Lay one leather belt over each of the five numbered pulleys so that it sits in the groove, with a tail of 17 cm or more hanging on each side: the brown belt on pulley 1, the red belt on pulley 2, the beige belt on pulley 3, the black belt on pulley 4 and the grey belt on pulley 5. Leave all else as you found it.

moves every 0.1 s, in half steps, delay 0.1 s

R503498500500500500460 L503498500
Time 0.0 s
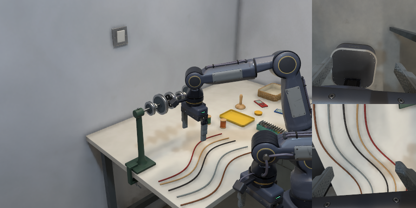C524 R530665529500600500448500586110e607594524 L563672424500600500448500586110e638599404

R509504498500496500460
R522512496500488500460
R536522495500480500500
R546530494500474500460
R554536491500470500460
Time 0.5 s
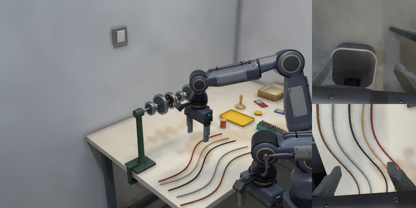C524 R538671528500600500435500576060e612593524 L564672424500600500449500586110e638599405

R558540490500468500460
R557542491500468500471
R557542491500468500500
R558546490500468500500
R557552489500468500500
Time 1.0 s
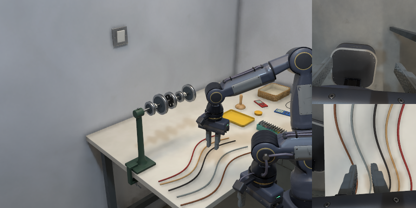C524 R551682526500600500416500555024e623592525 L564672424500600500449500586110e638599405

R549556492500472500500
R536556495500478500500
R526548495500484500500
R518534496500490500500
R512518499
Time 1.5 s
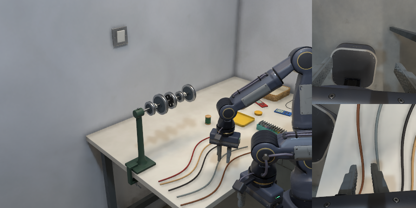C524 R560697524500600500407500538024e623592525 L563672424500600500449500586110e638599405

hold
hold
R503498500
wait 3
R504496499
hold
hold
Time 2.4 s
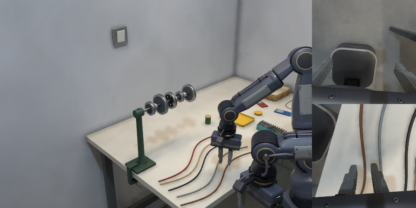C524 R561697525500600500407500538024e624592525 L563672424500600500449500586110e638599405

R502502499
R501516502
R504532505
R504542505
R505542503
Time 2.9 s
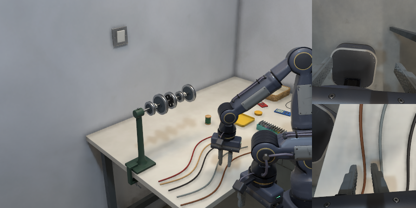C524 R561702525500600500407500538024e619592525 L563672424500600500449500586110e638599405

R504532502
R503522500
hold
hold
hold
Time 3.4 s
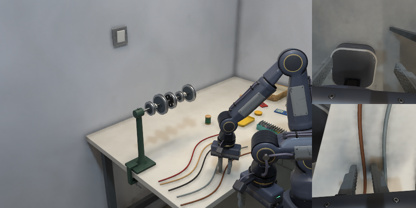C524 R561709526500600500407500538024e614593524 L563672424500600500449500586110e638599405

R502498499501500502476
hold
hold
hold
hold
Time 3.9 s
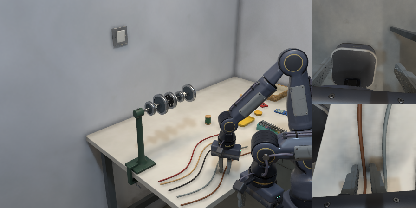C524 R561709525500600501407500538005e614593524 L563672424500600500449500586110e638599405

hold
R503486500497500500500
R503462500496500501500
R503440500494500502500
R503428498492500503500
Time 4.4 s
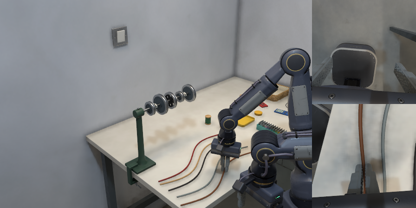C524 R561704526499600498407500538004e621592525 L563672424500600500449500586110e638599405

R502432499492500503500
R502450499
R502468499497500500500 L502500499
R502486499498500501500
R503496500
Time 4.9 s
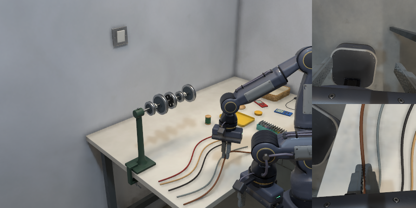C524 R561690525498600494407500538004e630591525 L563672424500600500449500586110e638599405

hold
hold
hold
R498474504496500501500
R493448508491500505500
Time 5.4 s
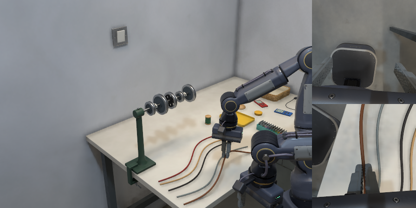C524 R561689526497600492407500538004e631591525 L563672424500600500449500586110e638599405

R490422510487500505500
R487404513482502506500
R484396515481504508500
R484392515479510509500
R484390512479516509500
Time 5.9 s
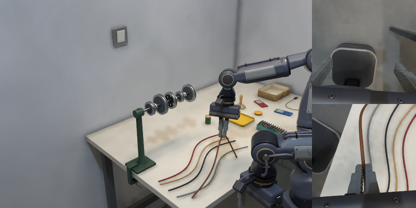C524 R557663530489597476409500541004e638592525 L563672424500600500449500586110e638599404

R484394512480522510500
R485400509481528512500
R488410507483530511500
R487414505484532512500e513498490
R488424504486532511500
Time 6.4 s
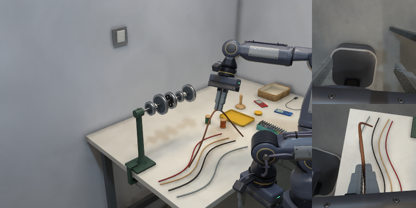C524 R552637532472590466422500563004e641592524 L563672424500600500449500586110e638599405

R490430503487532513500
R491434502489534511500
R492438503491534512500
R492438503491534512500
R493440501493532513500
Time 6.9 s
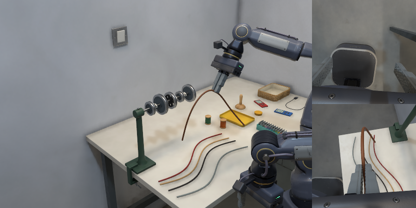C524 R549619534452582469446500584004e646592522 L563672424500600500449500586110e638599405

R491442502493534513500
R491444502494534512500
R491444505495534514500
R488448507497534512500
R486450508497534512500
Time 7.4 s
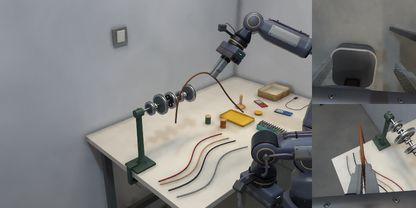C524 R545604535435574484476500597004e650592517 L564672424500600500449500586110e638599405

R486456511499534511500e498494471
R483458514500536510500
R480462516500536510500
R478466520502536509500
R477472523502536506500
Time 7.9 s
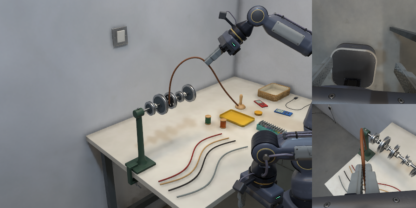C524 R540594539427568508510500599004e647590510 L564672424500600500449500586110e638599405

R473478524501536504500
R471484528500536503500
R469488532500536503500
R466494537501536502500
R464502538500536500500
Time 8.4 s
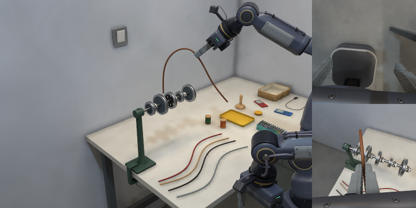C524 R530590547433567532543500590004e636588508 L563672424500600500449500586110e638599404

R464510538498536497500
R462520540498536494500
R461536541495534494500
R464552541491532492500
R470574536489526489500
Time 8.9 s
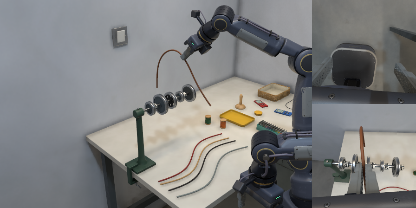C524 R519599559451572548570500571004e618591520 L563672424500600500449500586110e638599404

R477594528486518485500
R484604518483510485500
R491604512485504487500
R495596509485500487500
R496580508486498488500e485514527
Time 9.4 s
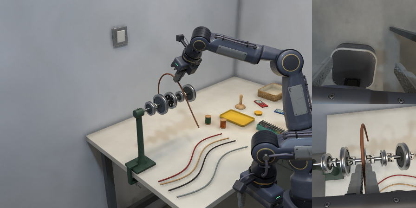C524 R514626564466584541576500564004e610595529 L564672424500600500449500586110e638599404

R499558506489500493500e488512524
R501538504494500495500e491510515
R502516499
R502504499
hold
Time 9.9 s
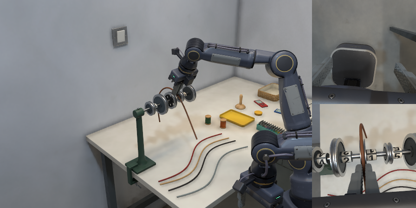C524 R513636565469588536576500565004e608597532 L563672424500600500449500586110e638599404

hold
hold
hold
hold
hold
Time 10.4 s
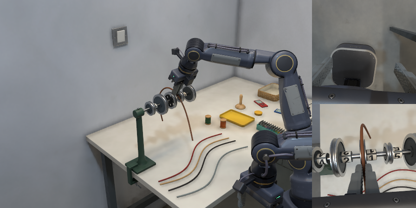C524 R513636565469588536576500565004e608597532 L563672424500600500449500586110e638599404

hold
hold
hold
hold
hold
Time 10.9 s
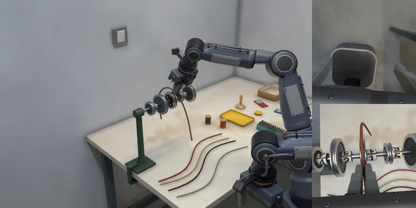C524 R513636565469588536576500565004e608597532 L563672424500600500449500586110e638599404

hold
hold
hold
hold
hold
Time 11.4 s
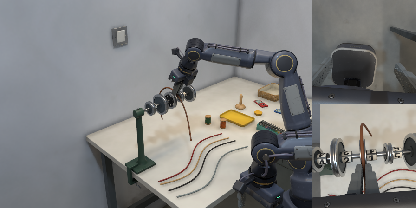C524 R513636565469588536576500565004e608597532 L563672424500600500449500586110e638599404

hold
hold
hold
hold
hold
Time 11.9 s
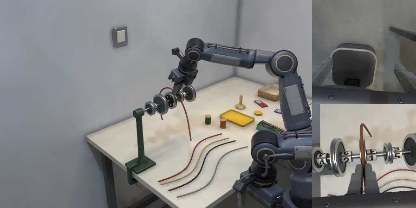C524 R513636565469588536576500565004e608597532 L563672424500600500449500586110e638599404

hold
R503506500
R502516499
R502518499
R504514499500500500516
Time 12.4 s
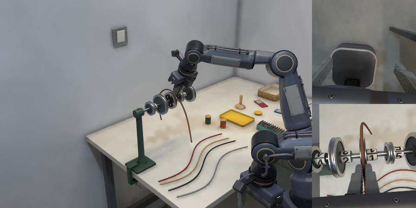C524 R513639565470588536576500565004e608597532 L563672424500600500449500586110e638599404

R504508499
hold
hold
hold
hold
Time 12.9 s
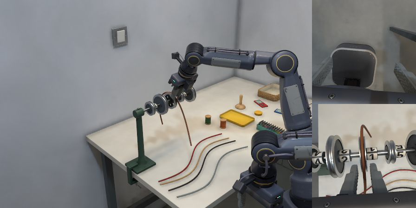C524 R513640565470588536576500565020e608597532 L563672424500600500449500586110e638599404

hold
hold
hold
hold
hold
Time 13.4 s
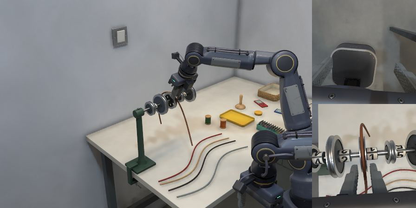C524 R513640565470588536576500565020e608597532 L563672424500600500449500586110e638599404

hold
hold
hold
hold
hold
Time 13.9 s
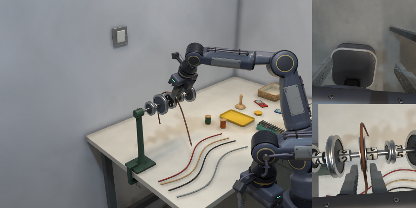C524 R513640565470588536576500565020e608597532 L563672424500600500449500586110e638599404

hold
hold
hold
hold
hold
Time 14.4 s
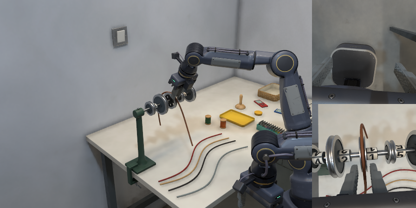C524 R513640565470588536576500565020e608597532 L563672424500600500449500586110e638599404

hold
hold
hold
hold
hold
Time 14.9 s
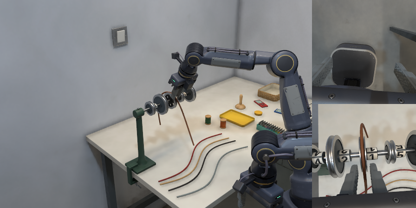C524 R513640565470588536576500565020e608597532 L563672424500600500449500586110e638599404

hold
hold
hold
R506474495498500501503
R513452487498498501500
R526442478499490498500
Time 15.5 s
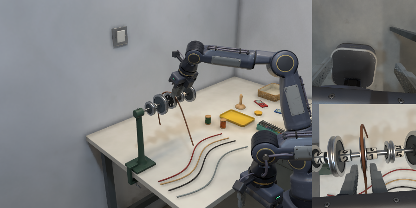C524 R514635564469588536576500565020e609596531 L563672424500600500449500586110e638599404

R538450470498480494500
R547470469497472492500
R548494470494466492500
R548504470495466491500
R545506470495466491500
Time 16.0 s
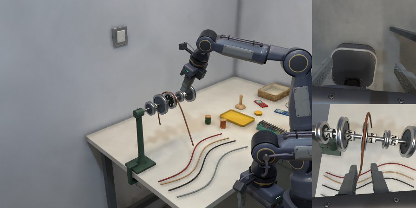C524 R525630556467591524556498583023e618590517 L564672424500600500449500586110e638599404

R545506470497466492500e523488452
R545506473497466492500e522490457
R545508473497466490500e519494470
R543510471499466488500
R540514474500466490500
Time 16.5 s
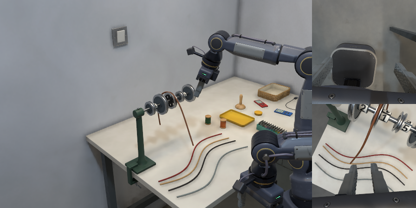C524 R536632548469594511526497596023e624588507 L563672424500600500449500586110e638599404

R540518476500466490500
R537522479500466490500
R534526481503466490500
R532530483503466490500
R529534485503466490500
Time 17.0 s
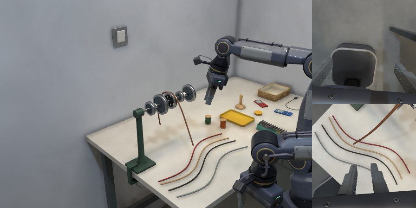C524 R545639543475597504493495600023e629588504 L563672424500600500449500586110e638599405

R527538486503466490500
R524540489504466492500
R523544490504466492500
R521548491505466491500
R518554494507466492500e497500502
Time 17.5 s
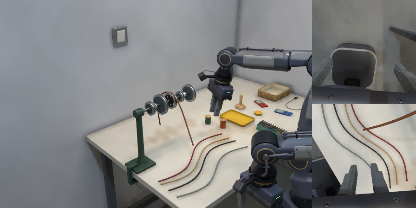C524 R551652540483599500461493592023e631588505 L563672424500600500449500586110e638599405

R518556496507466492500
R516556498505466494500
R513560497506466495500
R513560500508466494500
R511560501508466494500
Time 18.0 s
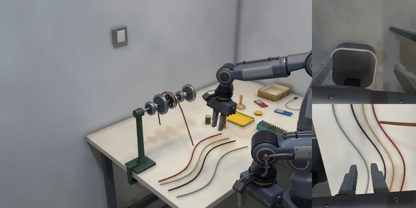C524 R555670539490599503430491571023e630588508 L563672424500600500449500586110e638599404

R505560506509466495500
R498560514508466497500
R487562528509466498500
R474562541509468498500
R457558556509472498500
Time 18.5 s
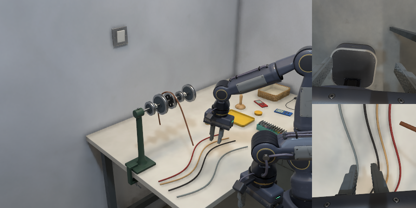C524 R552686545492599507413490547023e621590518 L563672424500600500449500586110e638599404

R446548567507478499500
R449538565504482499500
R455530556506486501500
R468520540504490502500
R480510526503494500500
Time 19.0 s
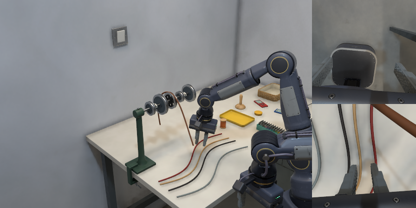C524 R539697561492599510406489532023e606597531 L563672424500600500449500586110e638599404

R490502513
hold
R503498500
hold
R501500502
R497512505
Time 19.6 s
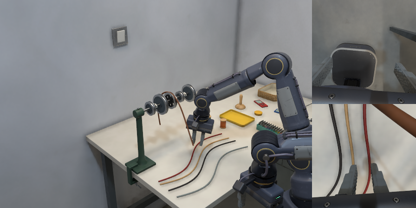C524 R537698563492599511406489531023e604598533 L563672424500600500449500586110e638599404

R491528512500498500500e486518524
R488538517
R488540517
R492534509500500503500
R500522503
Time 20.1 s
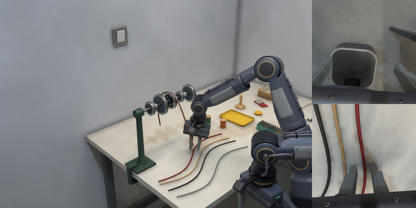C524 R534708566491599510405488530023e599603539 L563672424500600500449500586110e638599404

hold
R502500499
R502500499500500500477
hold
hold
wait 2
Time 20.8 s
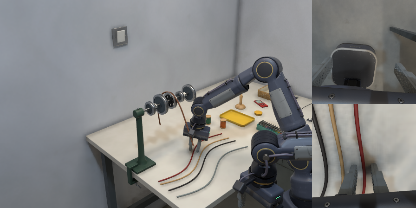C524 R534709566491599510405488530014e599604539 L564672424500600500449500586110e638599404

hold
hold
hold
R506490495
R515476486497500500500
R524458476493500498500
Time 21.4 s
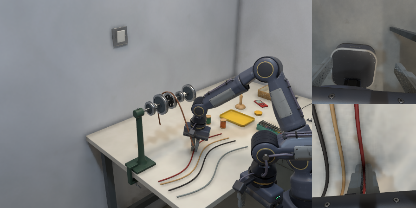C524 R535707565491599509405488530005e600602538 L563672424500600500449500586110e638599404

R531442465489500499500
R533436461488500497500
R531444465490500497500
R525458473492500499500
R518468481493500498500
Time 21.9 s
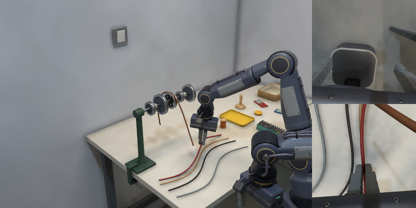C524 R543692556493600500405493531005e610595529 L564672424500600500449500586110e638599404

R510480490496500498500
R505492496
hold
hold
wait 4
Re495498494
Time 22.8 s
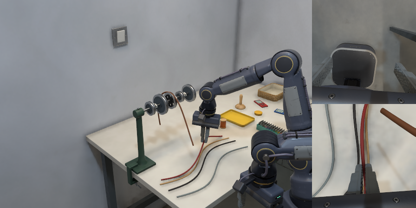C524 R544690555493600499405494531005e611595528 L563672424500600500449500586110e638599404

hold
hold
Re495498494
hold
hold
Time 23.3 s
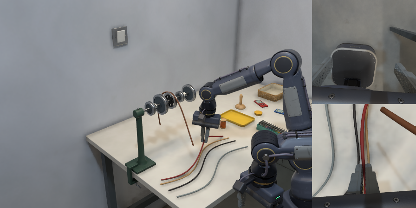C524 R543690555493600499405494531005e610594526 L563672424500600500449500586110e638599404

hold
Re494500492
hold
hold
Re493498491
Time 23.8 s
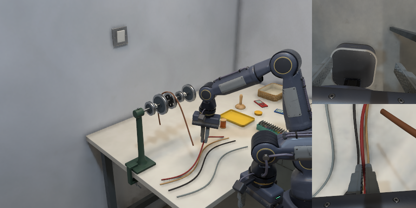C524 R543690555493600499405494531005e609594525 L563672424500600500449500586110e638599404

hold
hold
R508474494496500501500
R510446484488500501500
R513420477481500502500
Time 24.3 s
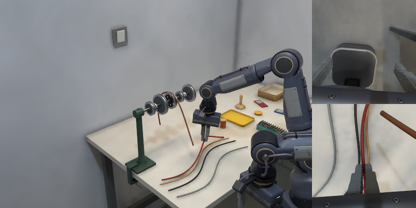C524 R544685553493600495405495531005e612593524 L563672424500600500449500586110e638599404

R515406473477500503500e547496511
R515396471475504504500e551498516
R513390467475510504500
R509388470475516504500
R502392470475522507500
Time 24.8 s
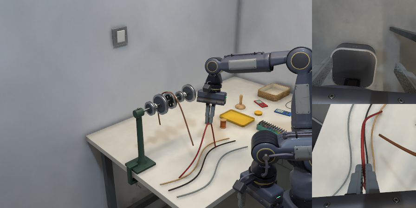C524 R547657546487596474408498539005e625592528 L564672424500600500449500586110e638599404

R500402474476526508500
R499410476479530509500
R496418478482532509500
R494424482485532509500
R493432485487532510500
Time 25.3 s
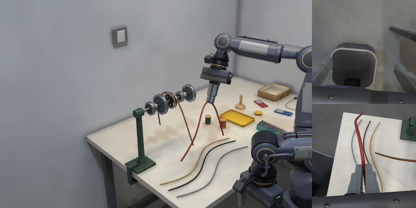C524 R546633540470588463422500563005e634593530 L563672424500600500449500586110e638599404

R492436483489532511500
R491438485490534513500
R492440486491534512500
R492440486491534512500
R490442487491534512500
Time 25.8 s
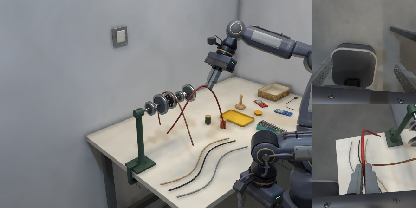C524 R543616536450581468446500584005e642594530 L563672424500600500449500586110e638599404

R490444487494534512500
R491446489495534514500
R487448490495534514500
R485452494496534511500
R482454496497536510500
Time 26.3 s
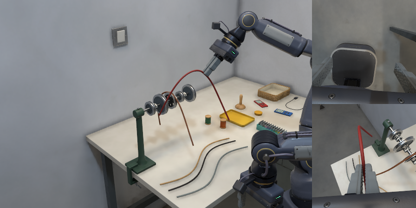C524 R538602534433573484477500597005e646594526 L564672424500600500449500586110e638599405

R482458499499534511500
R480462503500534510500
R478466504501536507500
R473470508501536507500
R471476512501536507500
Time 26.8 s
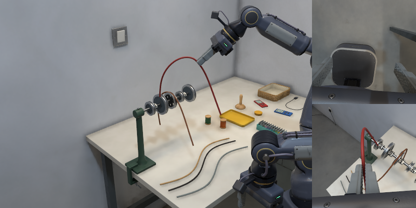C524 R531593535427567508511500599005e642591521 L563672424500600500449500586110e638599405

R470482516501536504500
R466486521501536502500
R461492525500536500500
R459496529500538500500
R459504532499538498500
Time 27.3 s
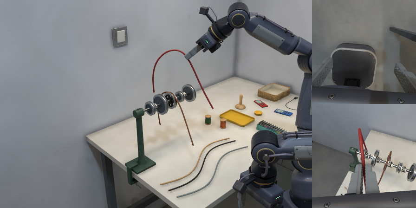C524 R521590541433567533544500590005e628590520 L563672424500600500449500586110e638599404

R457512533498536497500
R456524532496536495500
R456536532495534494500
R459560532493530491500
R465582530487526487500
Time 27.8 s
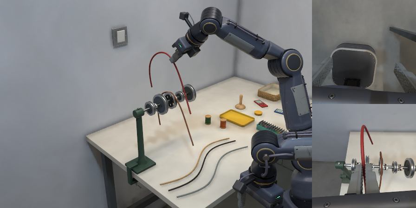C524 R508599550451573549571500571005e605595526 L563672424500600500449500586110e638599404

R476596524485516484500
R485604517483506485500
R493600511485502487500e492512519
R497594510485500487500
R496578508487500490500
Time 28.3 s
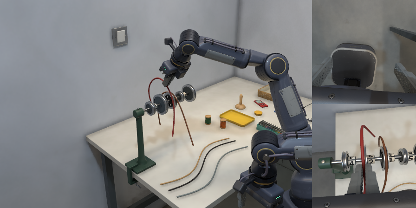C524 R503627555466585540576500565005e598599531 L564672424500600500449500586110e638599404

R498560504489500493500
R501540502
R503526500499500498515
R504510499
hold
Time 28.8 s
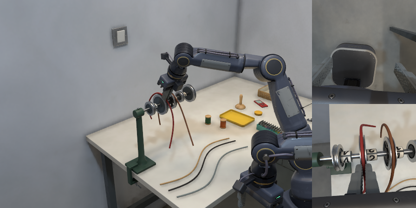C524 R502638556469588537576500565005e598600532 L563672424500600500449500586110e638599404

hold
hold
hold
hold
hold
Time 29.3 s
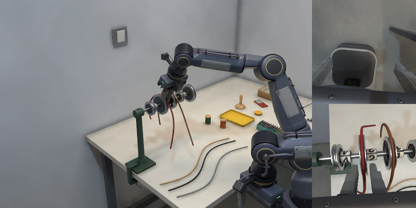C524 R503638556469588537576500565020e598600532 L563672424500600500449500586110e638599404

hold
hold
hold
R502496499
hold
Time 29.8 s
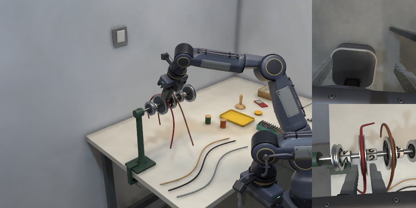C524 R502638556469588537576500565020e598600532 L563672424500600500449500586110e638599404

hold
hold
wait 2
R509476493
R517456486500496500500
R536452477497486500500
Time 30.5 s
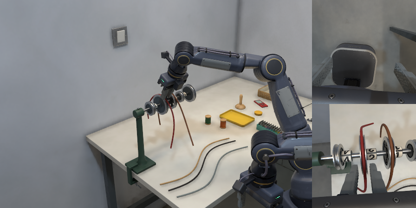C524 R504634555469588536575500566020e598600531 L563672424500600500449500586110e638599404

R550464473495476497500
R557480473495468494500
R554498475495466494500
R554506478495466494500
R557506479494464492500
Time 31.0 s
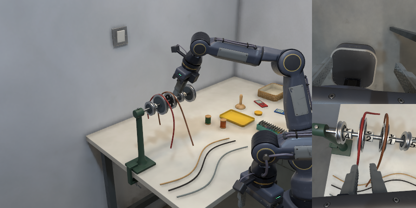C524 R519630547465591521551500586020e614592524 L563672424500600500449500586110e638599404

R557506479494464492500
R556508477497466492500
R554510478498466491500
R551512481498466491500
R549516482497464490500
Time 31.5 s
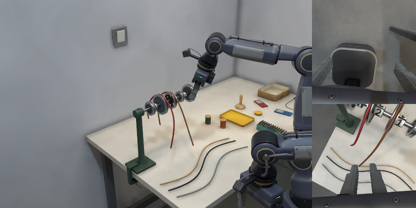C524 R532633542467594509524500597020e626589516 L563672424500600500449500586110e638599404

R546520484498464491500
R543524487498466491500e518498481
R541528488498466491500
R540534489500466490500
R535536490501466492500
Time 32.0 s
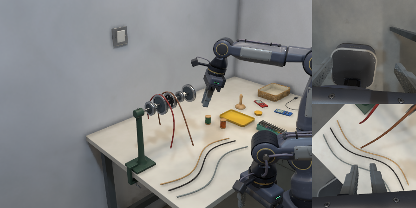C524 R543641539474596497490500600020e631589512 L563672424500600500449500586110e638599405

R532540493502466493500
R532546495501464492500
R529550498503464490500
R524552499504466492500
R523556500504466492500
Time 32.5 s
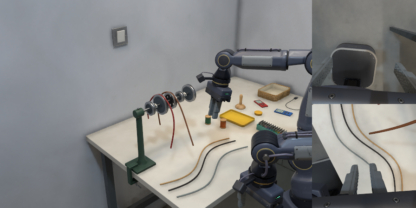C524 R550656538484598492455500589020e632589513 L563672424500600500449500586110e638599405

R521558501504466492500
R518560501505466494500
R520562502505466494500
R518564504505466494500
R515564506506464495500
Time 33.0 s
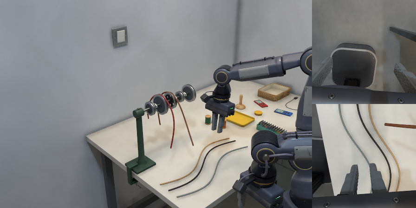C524 R554672538493599492431501572020e628589516 L563672424500600500449500586110e638599405

R508564514506466495500
R499564521506466495500
R484564535508466497500
R471566548508468497500
R462556552506474498500
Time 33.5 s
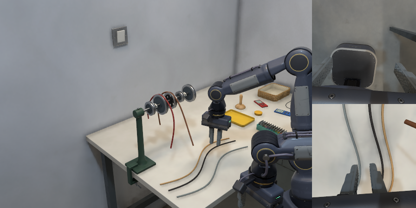C524 R551690546499600497411501547020e615592524 L563672424500600500449500586110e638599404

R460542549504480499500
R470528536504488499500
R481518525503492500500
R493506513
hold
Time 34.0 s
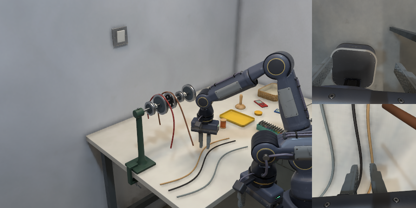C524 R544698555500600499407501536020e604597529 L563672424500600500449500586110e638599404

R502498499
hold
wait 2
R498512507
R491530515
R488540517500498500500
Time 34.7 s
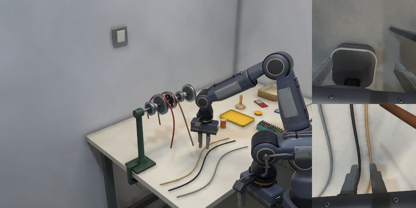C524 R543700556500600499407500536020e602598531 L564672424500600500449500586110e638599404

R487540515
R493532511e482516519
R500522503
R503510500
hold
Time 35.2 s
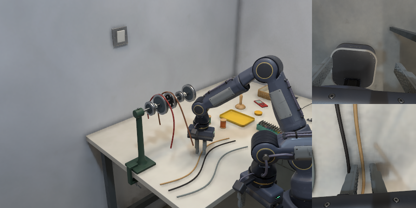C524 R541709559500600499406500535020e597602535 L563672424500600500449500586110e638599404

R502498499
R502498499501500502480
hold
R503496500500500500500
hold
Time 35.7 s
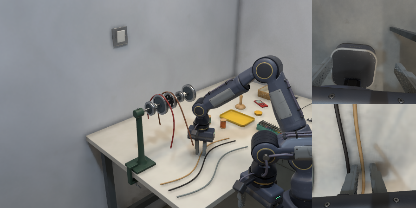C524 R541709559500600500406500535009e597602535 L563672424500600500449500586110e638599404

R502498499
hold
R503496498
R510484490498500501500
R520466480
R529450469496500501500
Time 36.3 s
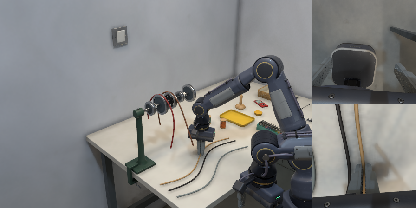C524 R542707558500600499406500535005e600600533 L563672424500600500449500586110e638599404

R532438463494500502500
R533440464494500502500
R529448469494500502500
R521462478496500501500
R515474483496500501500
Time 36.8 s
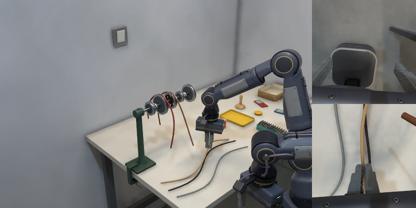C524 R549693549497600495406500535004e613593525 L564672424500600500449500586110e638599404

R508488491
hold
hold
hold
hold
R506472498496500501500
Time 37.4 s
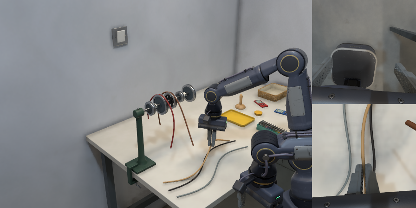C524 R550691548497600493406500535005e614593524 L563672424500600500449500586110e638599404

R511444494490500503500
R514420489487500505500
R516400488483502508500
R517390489481506508500
R517390489478510507500
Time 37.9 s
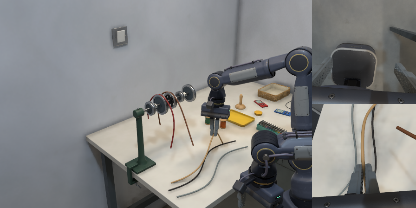C524 R553671546492598482407499536005e623590518 L564672424500600500449500586110e638599404

R515392491479516509500
R513392495479522509500
R513398497480528510500e514496479
R512404499481530512500
R512414499483532511500
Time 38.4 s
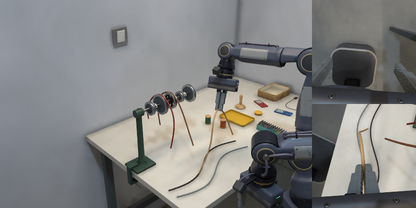C524 R556642544478592467416499554005e630589512 L563672424500600500449500586110e638599405

R511424501485532509500
R510430503489534511500
R507434502489534511500
R507434502490534513500
R508438504491532512500e513498472
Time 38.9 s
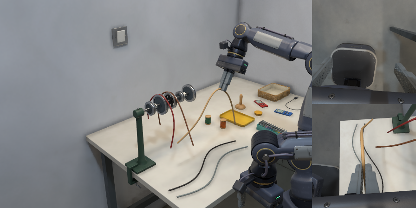C524 R558622545458584466437500578005e635588507 L563672424500600500449500586110e638599405

R508438504493534513500
R507440502493534513500
R506440505494534512500
R505440506494534512500
R502446509497534512500
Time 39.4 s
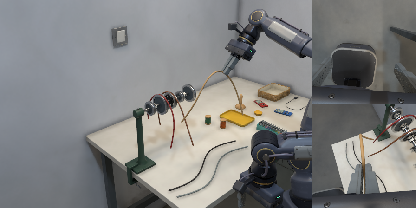C524 R559606546439576478465500594004e639588500 L564672424500600500449500586110e638599405

R501450512499536511500e503502468
R498452514499536511500e495502468
R494456518499536511500
R492462522500536510500
R490466526501536507500
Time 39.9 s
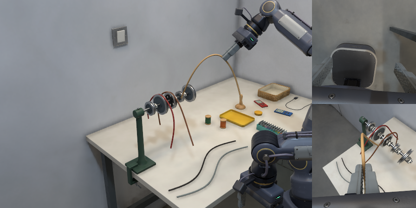C524 R558593550428569499499500600004e638589492 L564672424500600500449500586110e638600405

R485472529501536504500
R482478532501536504500
R478484537501538504500
R478488540501536502500e460498491
R473496544500536500500
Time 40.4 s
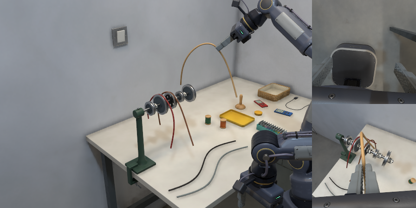C524 R552587559429566525533500594004e630588489 L564672424500600500449500586110e638599404

R469502547500538500500
R468512550499538498500
R468520550498536497500
R468540550496536495500e476500531
R469560547496534495500e492500542
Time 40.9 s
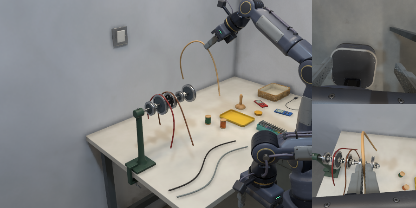C524 R543591573444569546564500577004e620588494 L563672424500600500449500586110e638599404

R473582537495524494500e499500534
R483596524492516493500
R491604515492508493500
R497606510492502493500
R498600504492500493500
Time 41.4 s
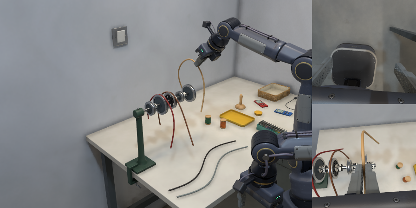C524 R536619581457576550576500565005e619588500 L563672424500600500449500586110e638599404

R500596503494500495500
R500580503495500497500
R501560502495500497500
R503542500
R503526500500500500515
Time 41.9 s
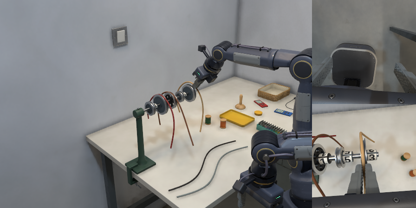C524 R536639582461580546576500565005e618588504 L563672424500600500449500586110e638599404

hold
R504502499
hold
hold
R502496499
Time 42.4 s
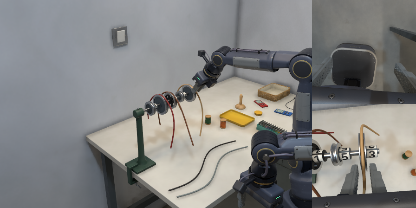C524 R536642582461579546576500565020e618588504 L563672424500600500449500586110e638599404

hold
hold
hold
hold
hold
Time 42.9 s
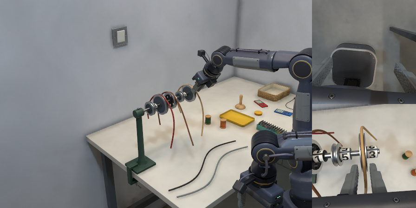C524 R536642582461579546576500565020e618588504 L563672424500600500449500586110e638599404

hold
hold
hold
hold
hold
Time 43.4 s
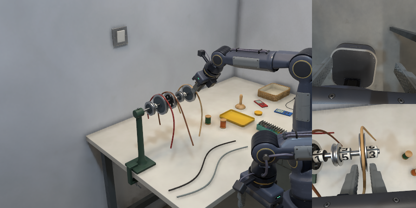C524 R536642582461579546576500565020e618588504 L563672424500600500449500586110e638599404

hold
hold
hold
hold
hold
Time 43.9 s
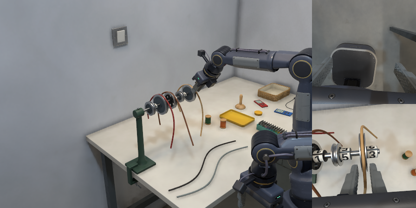C524 R536642582461579546576500565020e618588504 L563672424500600500449500586110e638599404

hold
hold
hold
hold
R506476495500500500504
R511454489
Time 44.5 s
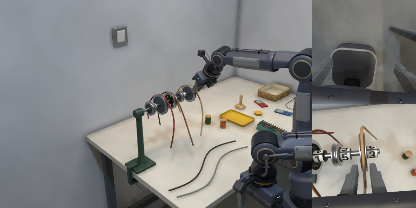C524 R536641582461579546576500565020e618588503 L563672424500600500449500586110e638599404

R518440471496504498500
R523440452493512498500
R526466429491520495500
R528498415487526493500
R525512409482530494500
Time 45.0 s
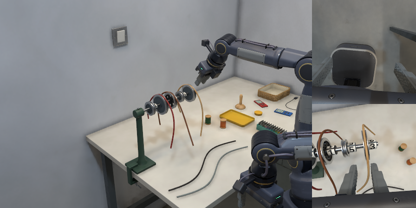C524 R541630569468583545583501556024e621588492 L564672424500600500449500586110e638599404

R527516411482530494500
R525526415481530495500
R519536424482528496500e505504474
R514550431483530498500e505504481
R512560440482530499500e497504480
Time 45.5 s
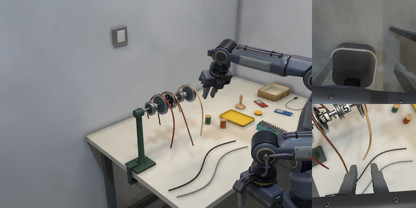C524 R546637546484591538595504530024e622590482 L563672424500600500449500586110e638599405

R508572448480528500500e495502497
R505582458483528501500e497498512
R501592466484528502500e489496519
R498594474482528504500e487494535
R497596477484526505500e486494554
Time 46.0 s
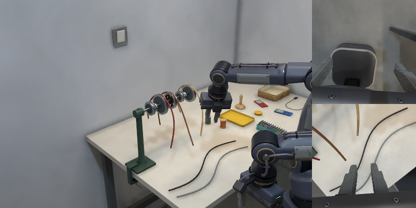C524 R547660534492596526600508502024e620589485 L563672424500600500449500586110e638599404

R497598480484526505500e487494574
R495600484485526507500e482496598
R493594491488524507500e480504614
R492584499489520506500e478516628
R491572505491518505500e482530643
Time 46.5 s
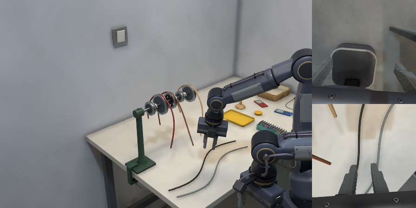C524 R544690530493599513596511475024e615590513 L563672424500600500449500586110e638599404

R492548506494512505500e487532617
R494530505497508505500e490524569
R498514501e494512528
Re498504507
hold
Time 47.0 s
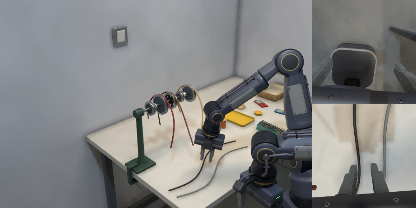C524 R543698531491599511594512468024e613595531 L563672424500600500449500586110e638599404

hold
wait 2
R498514507
R491530515
R488538517
R488540514
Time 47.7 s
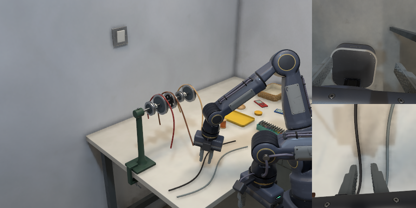C524 R541702533491599511594512468024e609600540 L563672424500600500449500586110e638599404

R493534508
R498522501500500500500
R502510499
hold
R503500500500500500476
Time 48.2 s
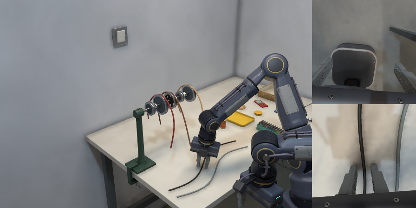C524 R539709535491599511594512468023e606604545 L564672424500600500449500586110e638599404

hold
hold
hold
hold
hold
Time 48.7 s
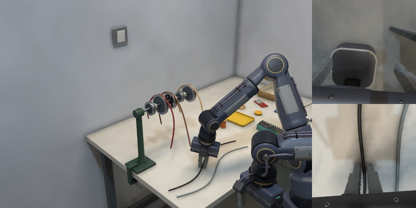C524 R539709535491599511594512468005e606605545 L563672424500600500449500586110e638599404

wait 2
R503496498
R506482495
R508466491500500497500
R513450487501500494500
R515440486502500493500
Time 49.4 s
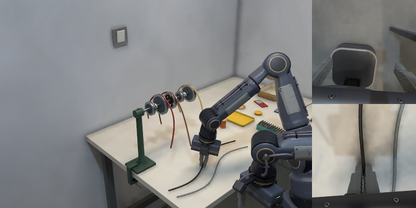C524 R541704534493599511594510468005e609600540 L563672424500600500449500586110e638599404

R516440488502500493500
R513448487501500494500
R510462490
R508476494500500497500
R506488498
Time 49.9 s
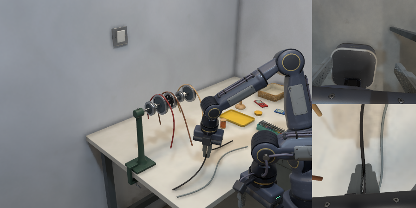C524 R543691530498599512595506469005e613594527 L564672424500600500449500586110e638599404

hold
hold
hold
R501476489503500498500
R500450477508500497500
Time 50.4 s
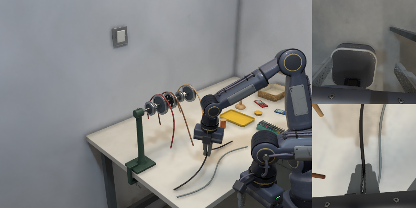C524 R543689529499599513595505469005e613593526 L563672424500600500449500586110e638599404

R499426466511502494500
R500410457514502492500
R497402454515498491500
R498400458515496491500
R496398465518494491500
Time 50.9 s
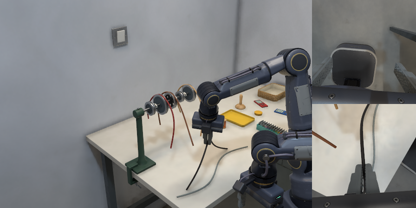C524 R542665518505597525595503470005e613594526 L563672424500600500449500586110e638599404

R494398469521492491500e428546567
R497428480517494492500e437536536
R499450488512494496500e457522513
R499462493510494497500e471512502
R498464494509494495500e480502488
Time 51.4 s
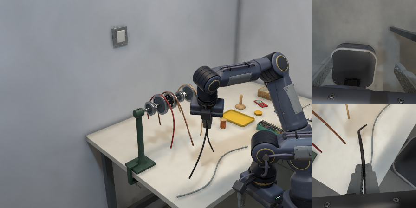C524 R540646513508592538597501476005e600601535 L564672424500600500449500586110e638599404

R498466494509494495500e495490471
R499466493509494498500e508480458
R499466493507494499500e512478457
R499470496507494499500e512482463
R499474498507494499500e510486467
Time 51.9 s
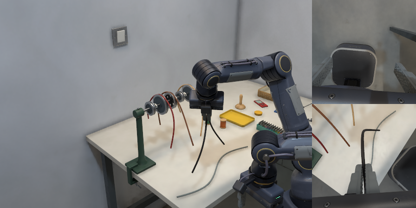C524 R539637512508588546598500482005e601596525 L563672424500600500449500586110e638599404

R499474498507494499500e509488470
R499474498507494499500e508488468
R499474498507494499500e508488468
R499474498507494499500e508490468
R500474497507494499500e508492468
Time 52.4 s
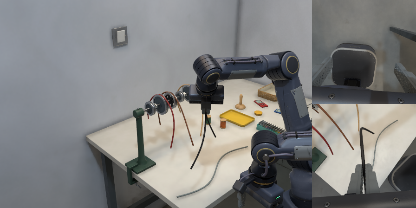C524 R538631512506586551599500488005e603593517 L563672424500600500449500586110e638599405

R499466498510492500500e509492463
R497452500514488499500e513490455
R496442501517484499500e512490450
R494432502520480500500e511492453
R491422505523478500500e508494461
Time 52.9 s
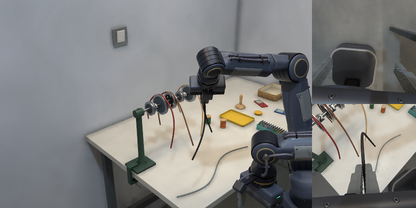C524 R536618512499578562600500501005e607591505 L563672424500600500449500586110e638599405

R485418507525474503500e503498472
R477420513524472504500e502500483
R469424522524470504500
R456432532519468505500
R444446541514466505500
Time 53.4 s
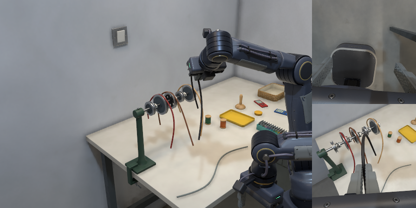C524 R526596518476563574595500531005e607590501 L564672424500600500449500586110e638599405

R429462555511466504500
R421480564505466503500
R416496571500468500500
R419516568494472499500
R422538563489474496500
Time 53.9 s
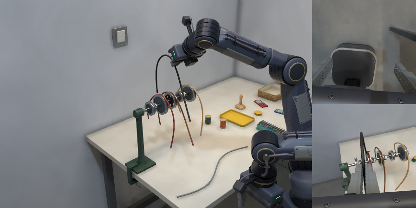C524 R507594533458562566584499554005e601592504 L563672424500600500449500586110e638599404

R435558556485478491500
R450580544483484488500
R466598531479490486500
R480606520476494483500
R490610513476498483500
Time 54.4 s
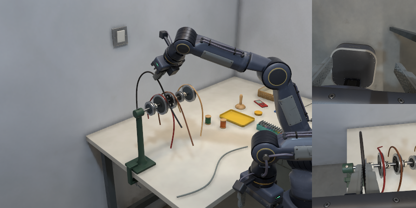C524 R494616545459577549576499565005e592596508 L563672424500600500449500586110e638599404

R495606509479500483500
R498590507482500486500
R498574507486500488500
R500554503489500493500
R503536500495500497500
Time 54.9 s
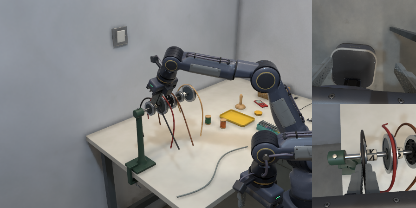C524 R492640547469588537576500565005e586600510 L563672424500600500449500586110e638599404

R504518499497500500515
hold
hold
R503498500
hold
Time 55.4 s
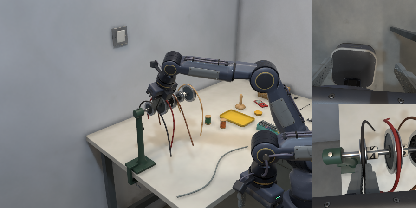C524 R492643547469588535576500565017e586600511 L563672424500600500449500586110e638599404

hold
hold
hold
hold
hold
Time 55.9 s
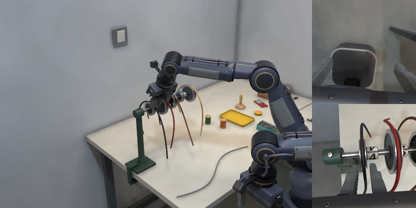C524 R492643547469588535576500565020e586600511 L563672424500600500449500586110e638599404

hold
hold
hold
hold
hold
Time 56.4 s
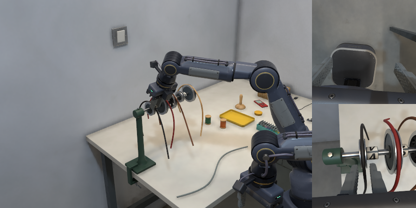C524 R492643547469588536576500565020e586600511 L563672424500600500449500586110e638599404

hold
hold
hold
hold
hold
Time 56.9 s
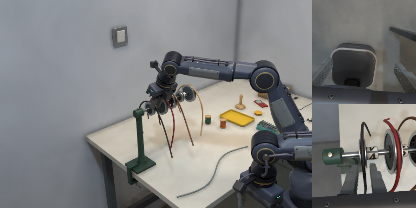C524 R492643547469588536576500565020e586600511 L563672424500600500449500586110e638599404

hold
hold
hold
hold
hold
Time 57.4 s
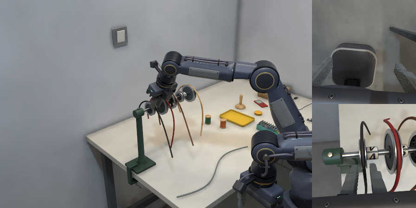C524 R492643547469588536576500565020e586600511 L563672424500600500449500586110e638599404

hold
hold
hold
hold
hold
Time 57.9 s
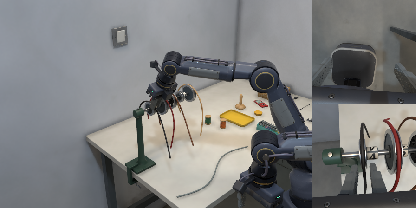C524 R492643547469588536576500565020e586600511 L563672424500600500449500586110e638599404

hold
hold
R506476495500500500504
R511452489
R527434479499506498500
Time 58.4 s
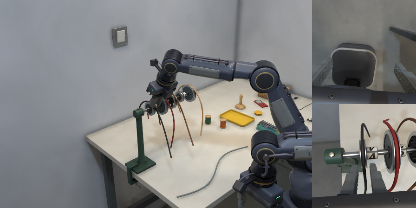C524 R493638546469588536576500565020e587599510 L563672424500600500449500586110e638599404

R545432473498512497500
R567460466494520495500
R584494462489528493500
R593510460488532491500
R595516459485532491500
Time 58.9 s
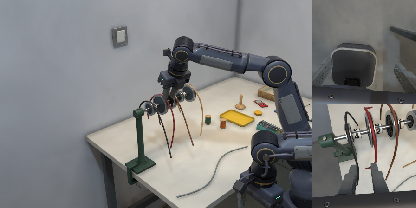C524 R510630537481592534587500548024e598594512 L564672424500600500449500586110e638599404

R589526461487534493500
R583536466487532493500
R575548469485532494500
R569560471485534497500
R560574476485532497500
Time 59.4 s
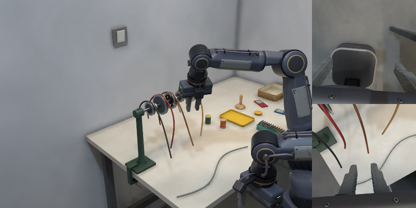C524 R531642528495597525598500519024e612593523 L563672424500600500449500586110e638599404

R551584481485532497500
R542592485486530498500
R537598489486528501500
R534596491486528501500
R531596491486526501500
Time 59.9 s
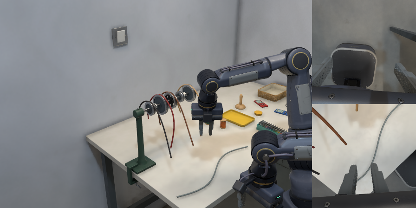C524 R543671524501599512599500488024e618593528 L563672424500600500449500586110e638599404

R529598492487526503500
R529596492487526503500
R525584493490524503500
R522572496492520503500
R518552496494514502500
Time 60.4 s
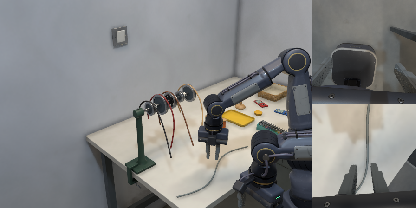C524 R549693523501600502595500468024e615593525 L563672424500600500449500586110e638599404

R512532496494510502500
R506514498
hold
R503498500
hold
R503500500
R502514499
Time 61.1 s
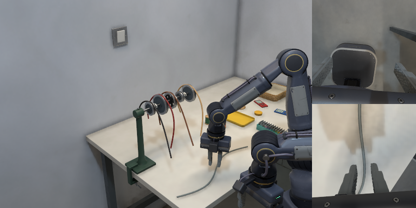C524 R550698522500600500593500464024e613593524 L563672424500600500449500586110e638599404

R502530499
R502540499
R503540500
R503532500
R504522499
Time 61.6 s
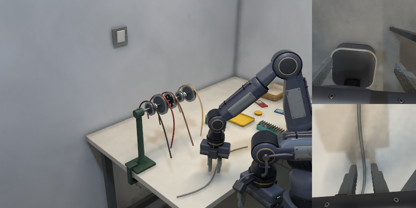C524 R550707522500600500593499464024e605593518 L563672424500600500449500586110e638599404

hold
hold
hold
R501498502500500500476
hold
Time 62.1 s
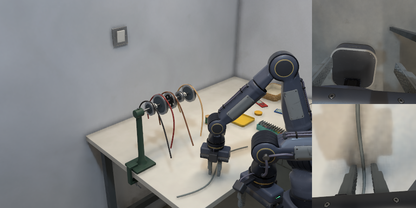C524 R550709522500600500593500464024e604593518 L564672424500600500449500586110e638599404

R502498499
hold
hold
hold
R503494500
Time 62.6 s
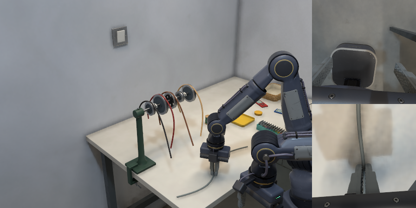C524 R550709522500600500593500464004e604593518 L563672424500600500449500586110e638599404

R503474500503500500500
R502450499504500499500
R502434499506500498500
R502428499508500497500
R502438499508500497500
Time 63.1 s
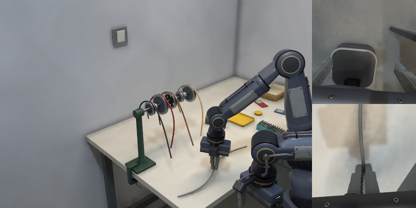C524 R550698522501600503593500464005e614593524 L564672424500600500449500586110e638599404

R502456499
R503480500
hold
hold
hold
hold
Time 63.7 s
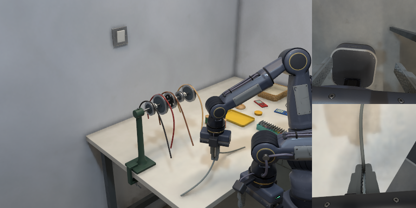C524 R550691522503600506593500464004e617593527 L563672424500600500449500586110e638599404

R503500498
hold
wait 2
R504474499506500498500
R506446498510500497500
R508420497515500496500
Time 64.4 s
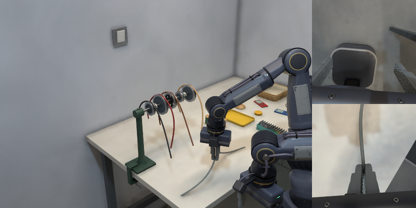C524 R551687522504600509593500464005e619593529 L563672424500600500449500586110e638599404

R508400497519500492500
R509390498521498491500
R510390500521494491500
R510388503524490492500
R508388504524488492500
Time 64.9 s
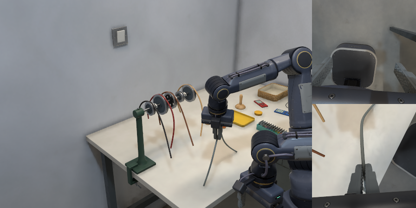C524 R552656522509595528595500469005e621594532 L563672424500600500449500586110e638599404

R508386507527484492500
R507392509525480493500
R506426508516484495500
R505462503510492497500
R504478502507496499500
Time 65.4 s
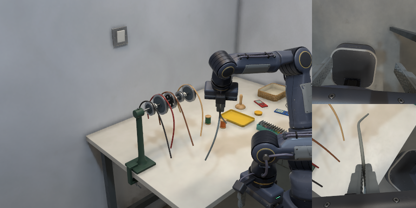C524 R554635524508589545598500481005e619594530 L564672424500600500449500586110e638599404

R502480503504496499500
R502480503504494499500e504494489
R502482503504494499500e506492482
R504482502504496499500e508494481
R504480502504496499500e506494482
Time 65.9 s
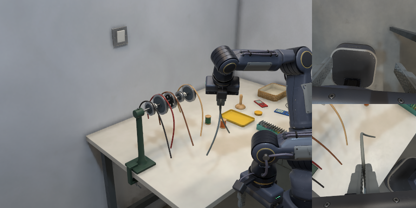C524 R554629525507587550599500486005e620593527 L563672424500600500449500586110e638599404

R502480503504496499500e506494485
R502480503506494501500e508494484
R504480502506494501500e508494484
R504472502507492499500e510492480
R504460505510488500500e513492475
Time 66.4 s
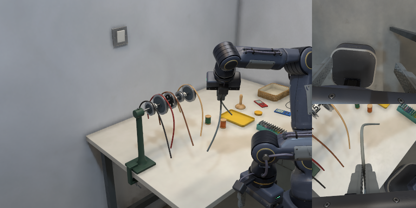C524 R554623525504584554600500492005e622591522 L563672424500600500449500586110e638599405

R503452508512486499500e515492473
R505448509513486500500e513494475
R504434515516480500500e521492468
R500420520520474502500e528492458
R494418528520470502500e531492455
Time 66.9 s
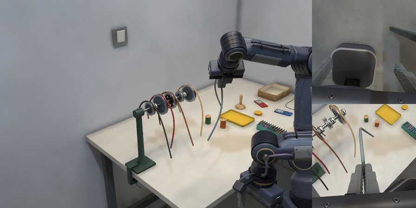C524 R554609528496577564600500507005e628589514 L563672424500600500449500586110e638599405

R488420537520468502500e530494457
R477434551515468503500e523496472
R466446564512466506500e512500496
R455464576508466504500e500504520
R447482585503466500500e488504530
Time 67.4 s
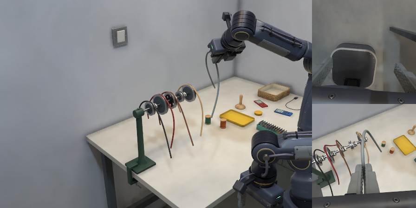C524 R547591542473567569593500537005e632588510 L564672424500600500449500586110e638599404

R441500590499468498500
R441518587496470498500
R445542579492474496500
R452562568489480493500
R464582551487486490500
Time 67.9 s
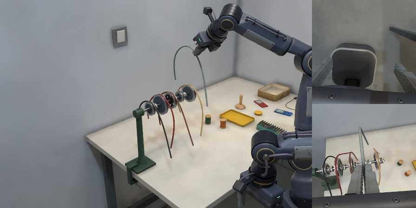C524 R531597565457571557580500560005e624590518 L563672424500600500449500586110e638599404

R477596533484492490500
R488604520484496490500
R493608513485498487500
R495606509485500487500
R495596506486500488500
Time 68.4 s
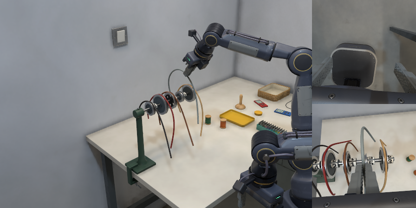C524 R525624573463582543576500565005e618591521 L563672424500600500449500586110e638599404

R498584507487500490500
R498564504492500493500
R501542502495500497500
R503530500497500500515
R504514499
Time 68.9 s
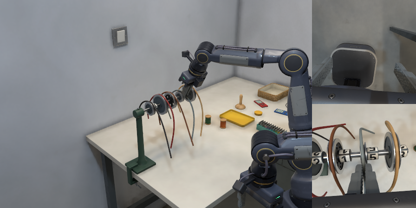C524 R524644574469588536576500565005e615592524 L563672424500600500449500586110e638599404

R503502498500500500500
hold
R503498500
R503498500
hold
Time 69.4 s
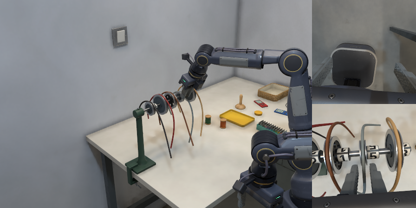C524 R524645574469588536576500565020e615592524 L563672424500600500449500586110e638599404

hold
hold
hold
R503496500
hold
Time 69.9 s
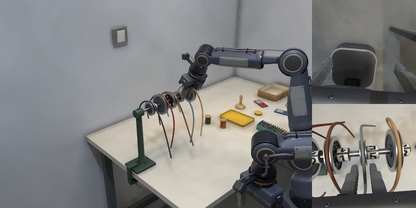C524 R524645574469588536576500565020e615592524 L563672424500600500449500586110e638599404

hold
hold
hold
hold
hold
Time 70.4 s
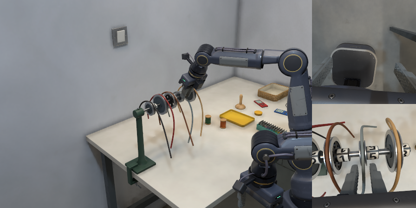C524 R524644574469588536576500565020e615592524 L563672424500600500449500586110e638599404

hold
hold
hold
hold
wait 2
R506474495500500500524
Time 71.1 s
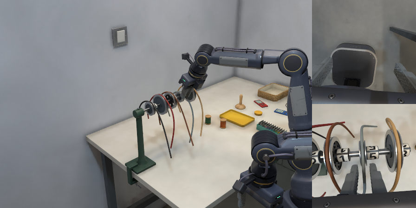C524 R524644574469588536576500565020e615592524 L563672424500600500449500586110e638599404

R510448490
R518424481
R528414471501500502500
R543422451504500502500
R558440437505500503500e560484456
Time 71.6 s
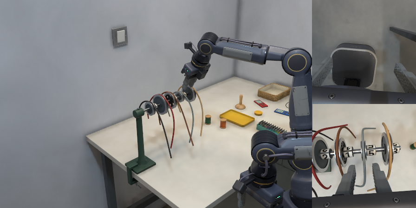C524 R528628569468588537576500565043e621590520 L563672424500600500449500586110e638599404

R556456436504500505500
R550466443504500505500
R536476459
R527482473503500500500
R513492487
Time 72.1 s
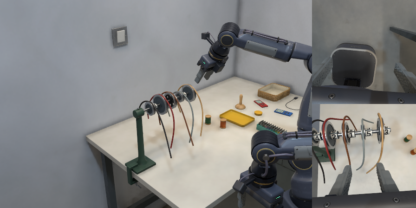C524 R540618555465585540576500565044e634588511 L564672424500600500449500586110e638599405

hold
hold
hold
hold
hold
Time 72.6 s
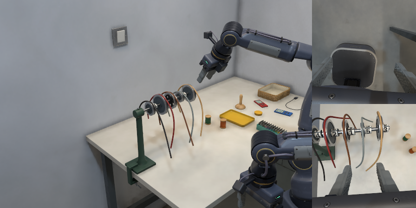C524 R541618554466585540576500565044e634588511 L563672424500600500449500586110e638599405

hold
hold
hold
hold
hold
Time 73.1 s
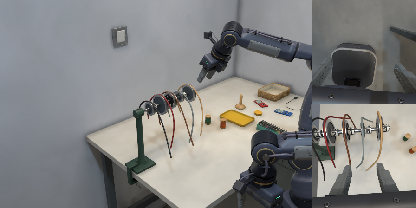C524 R541618554466585540576500565044e634588511 L563672424500600500449500586110e638599404

done
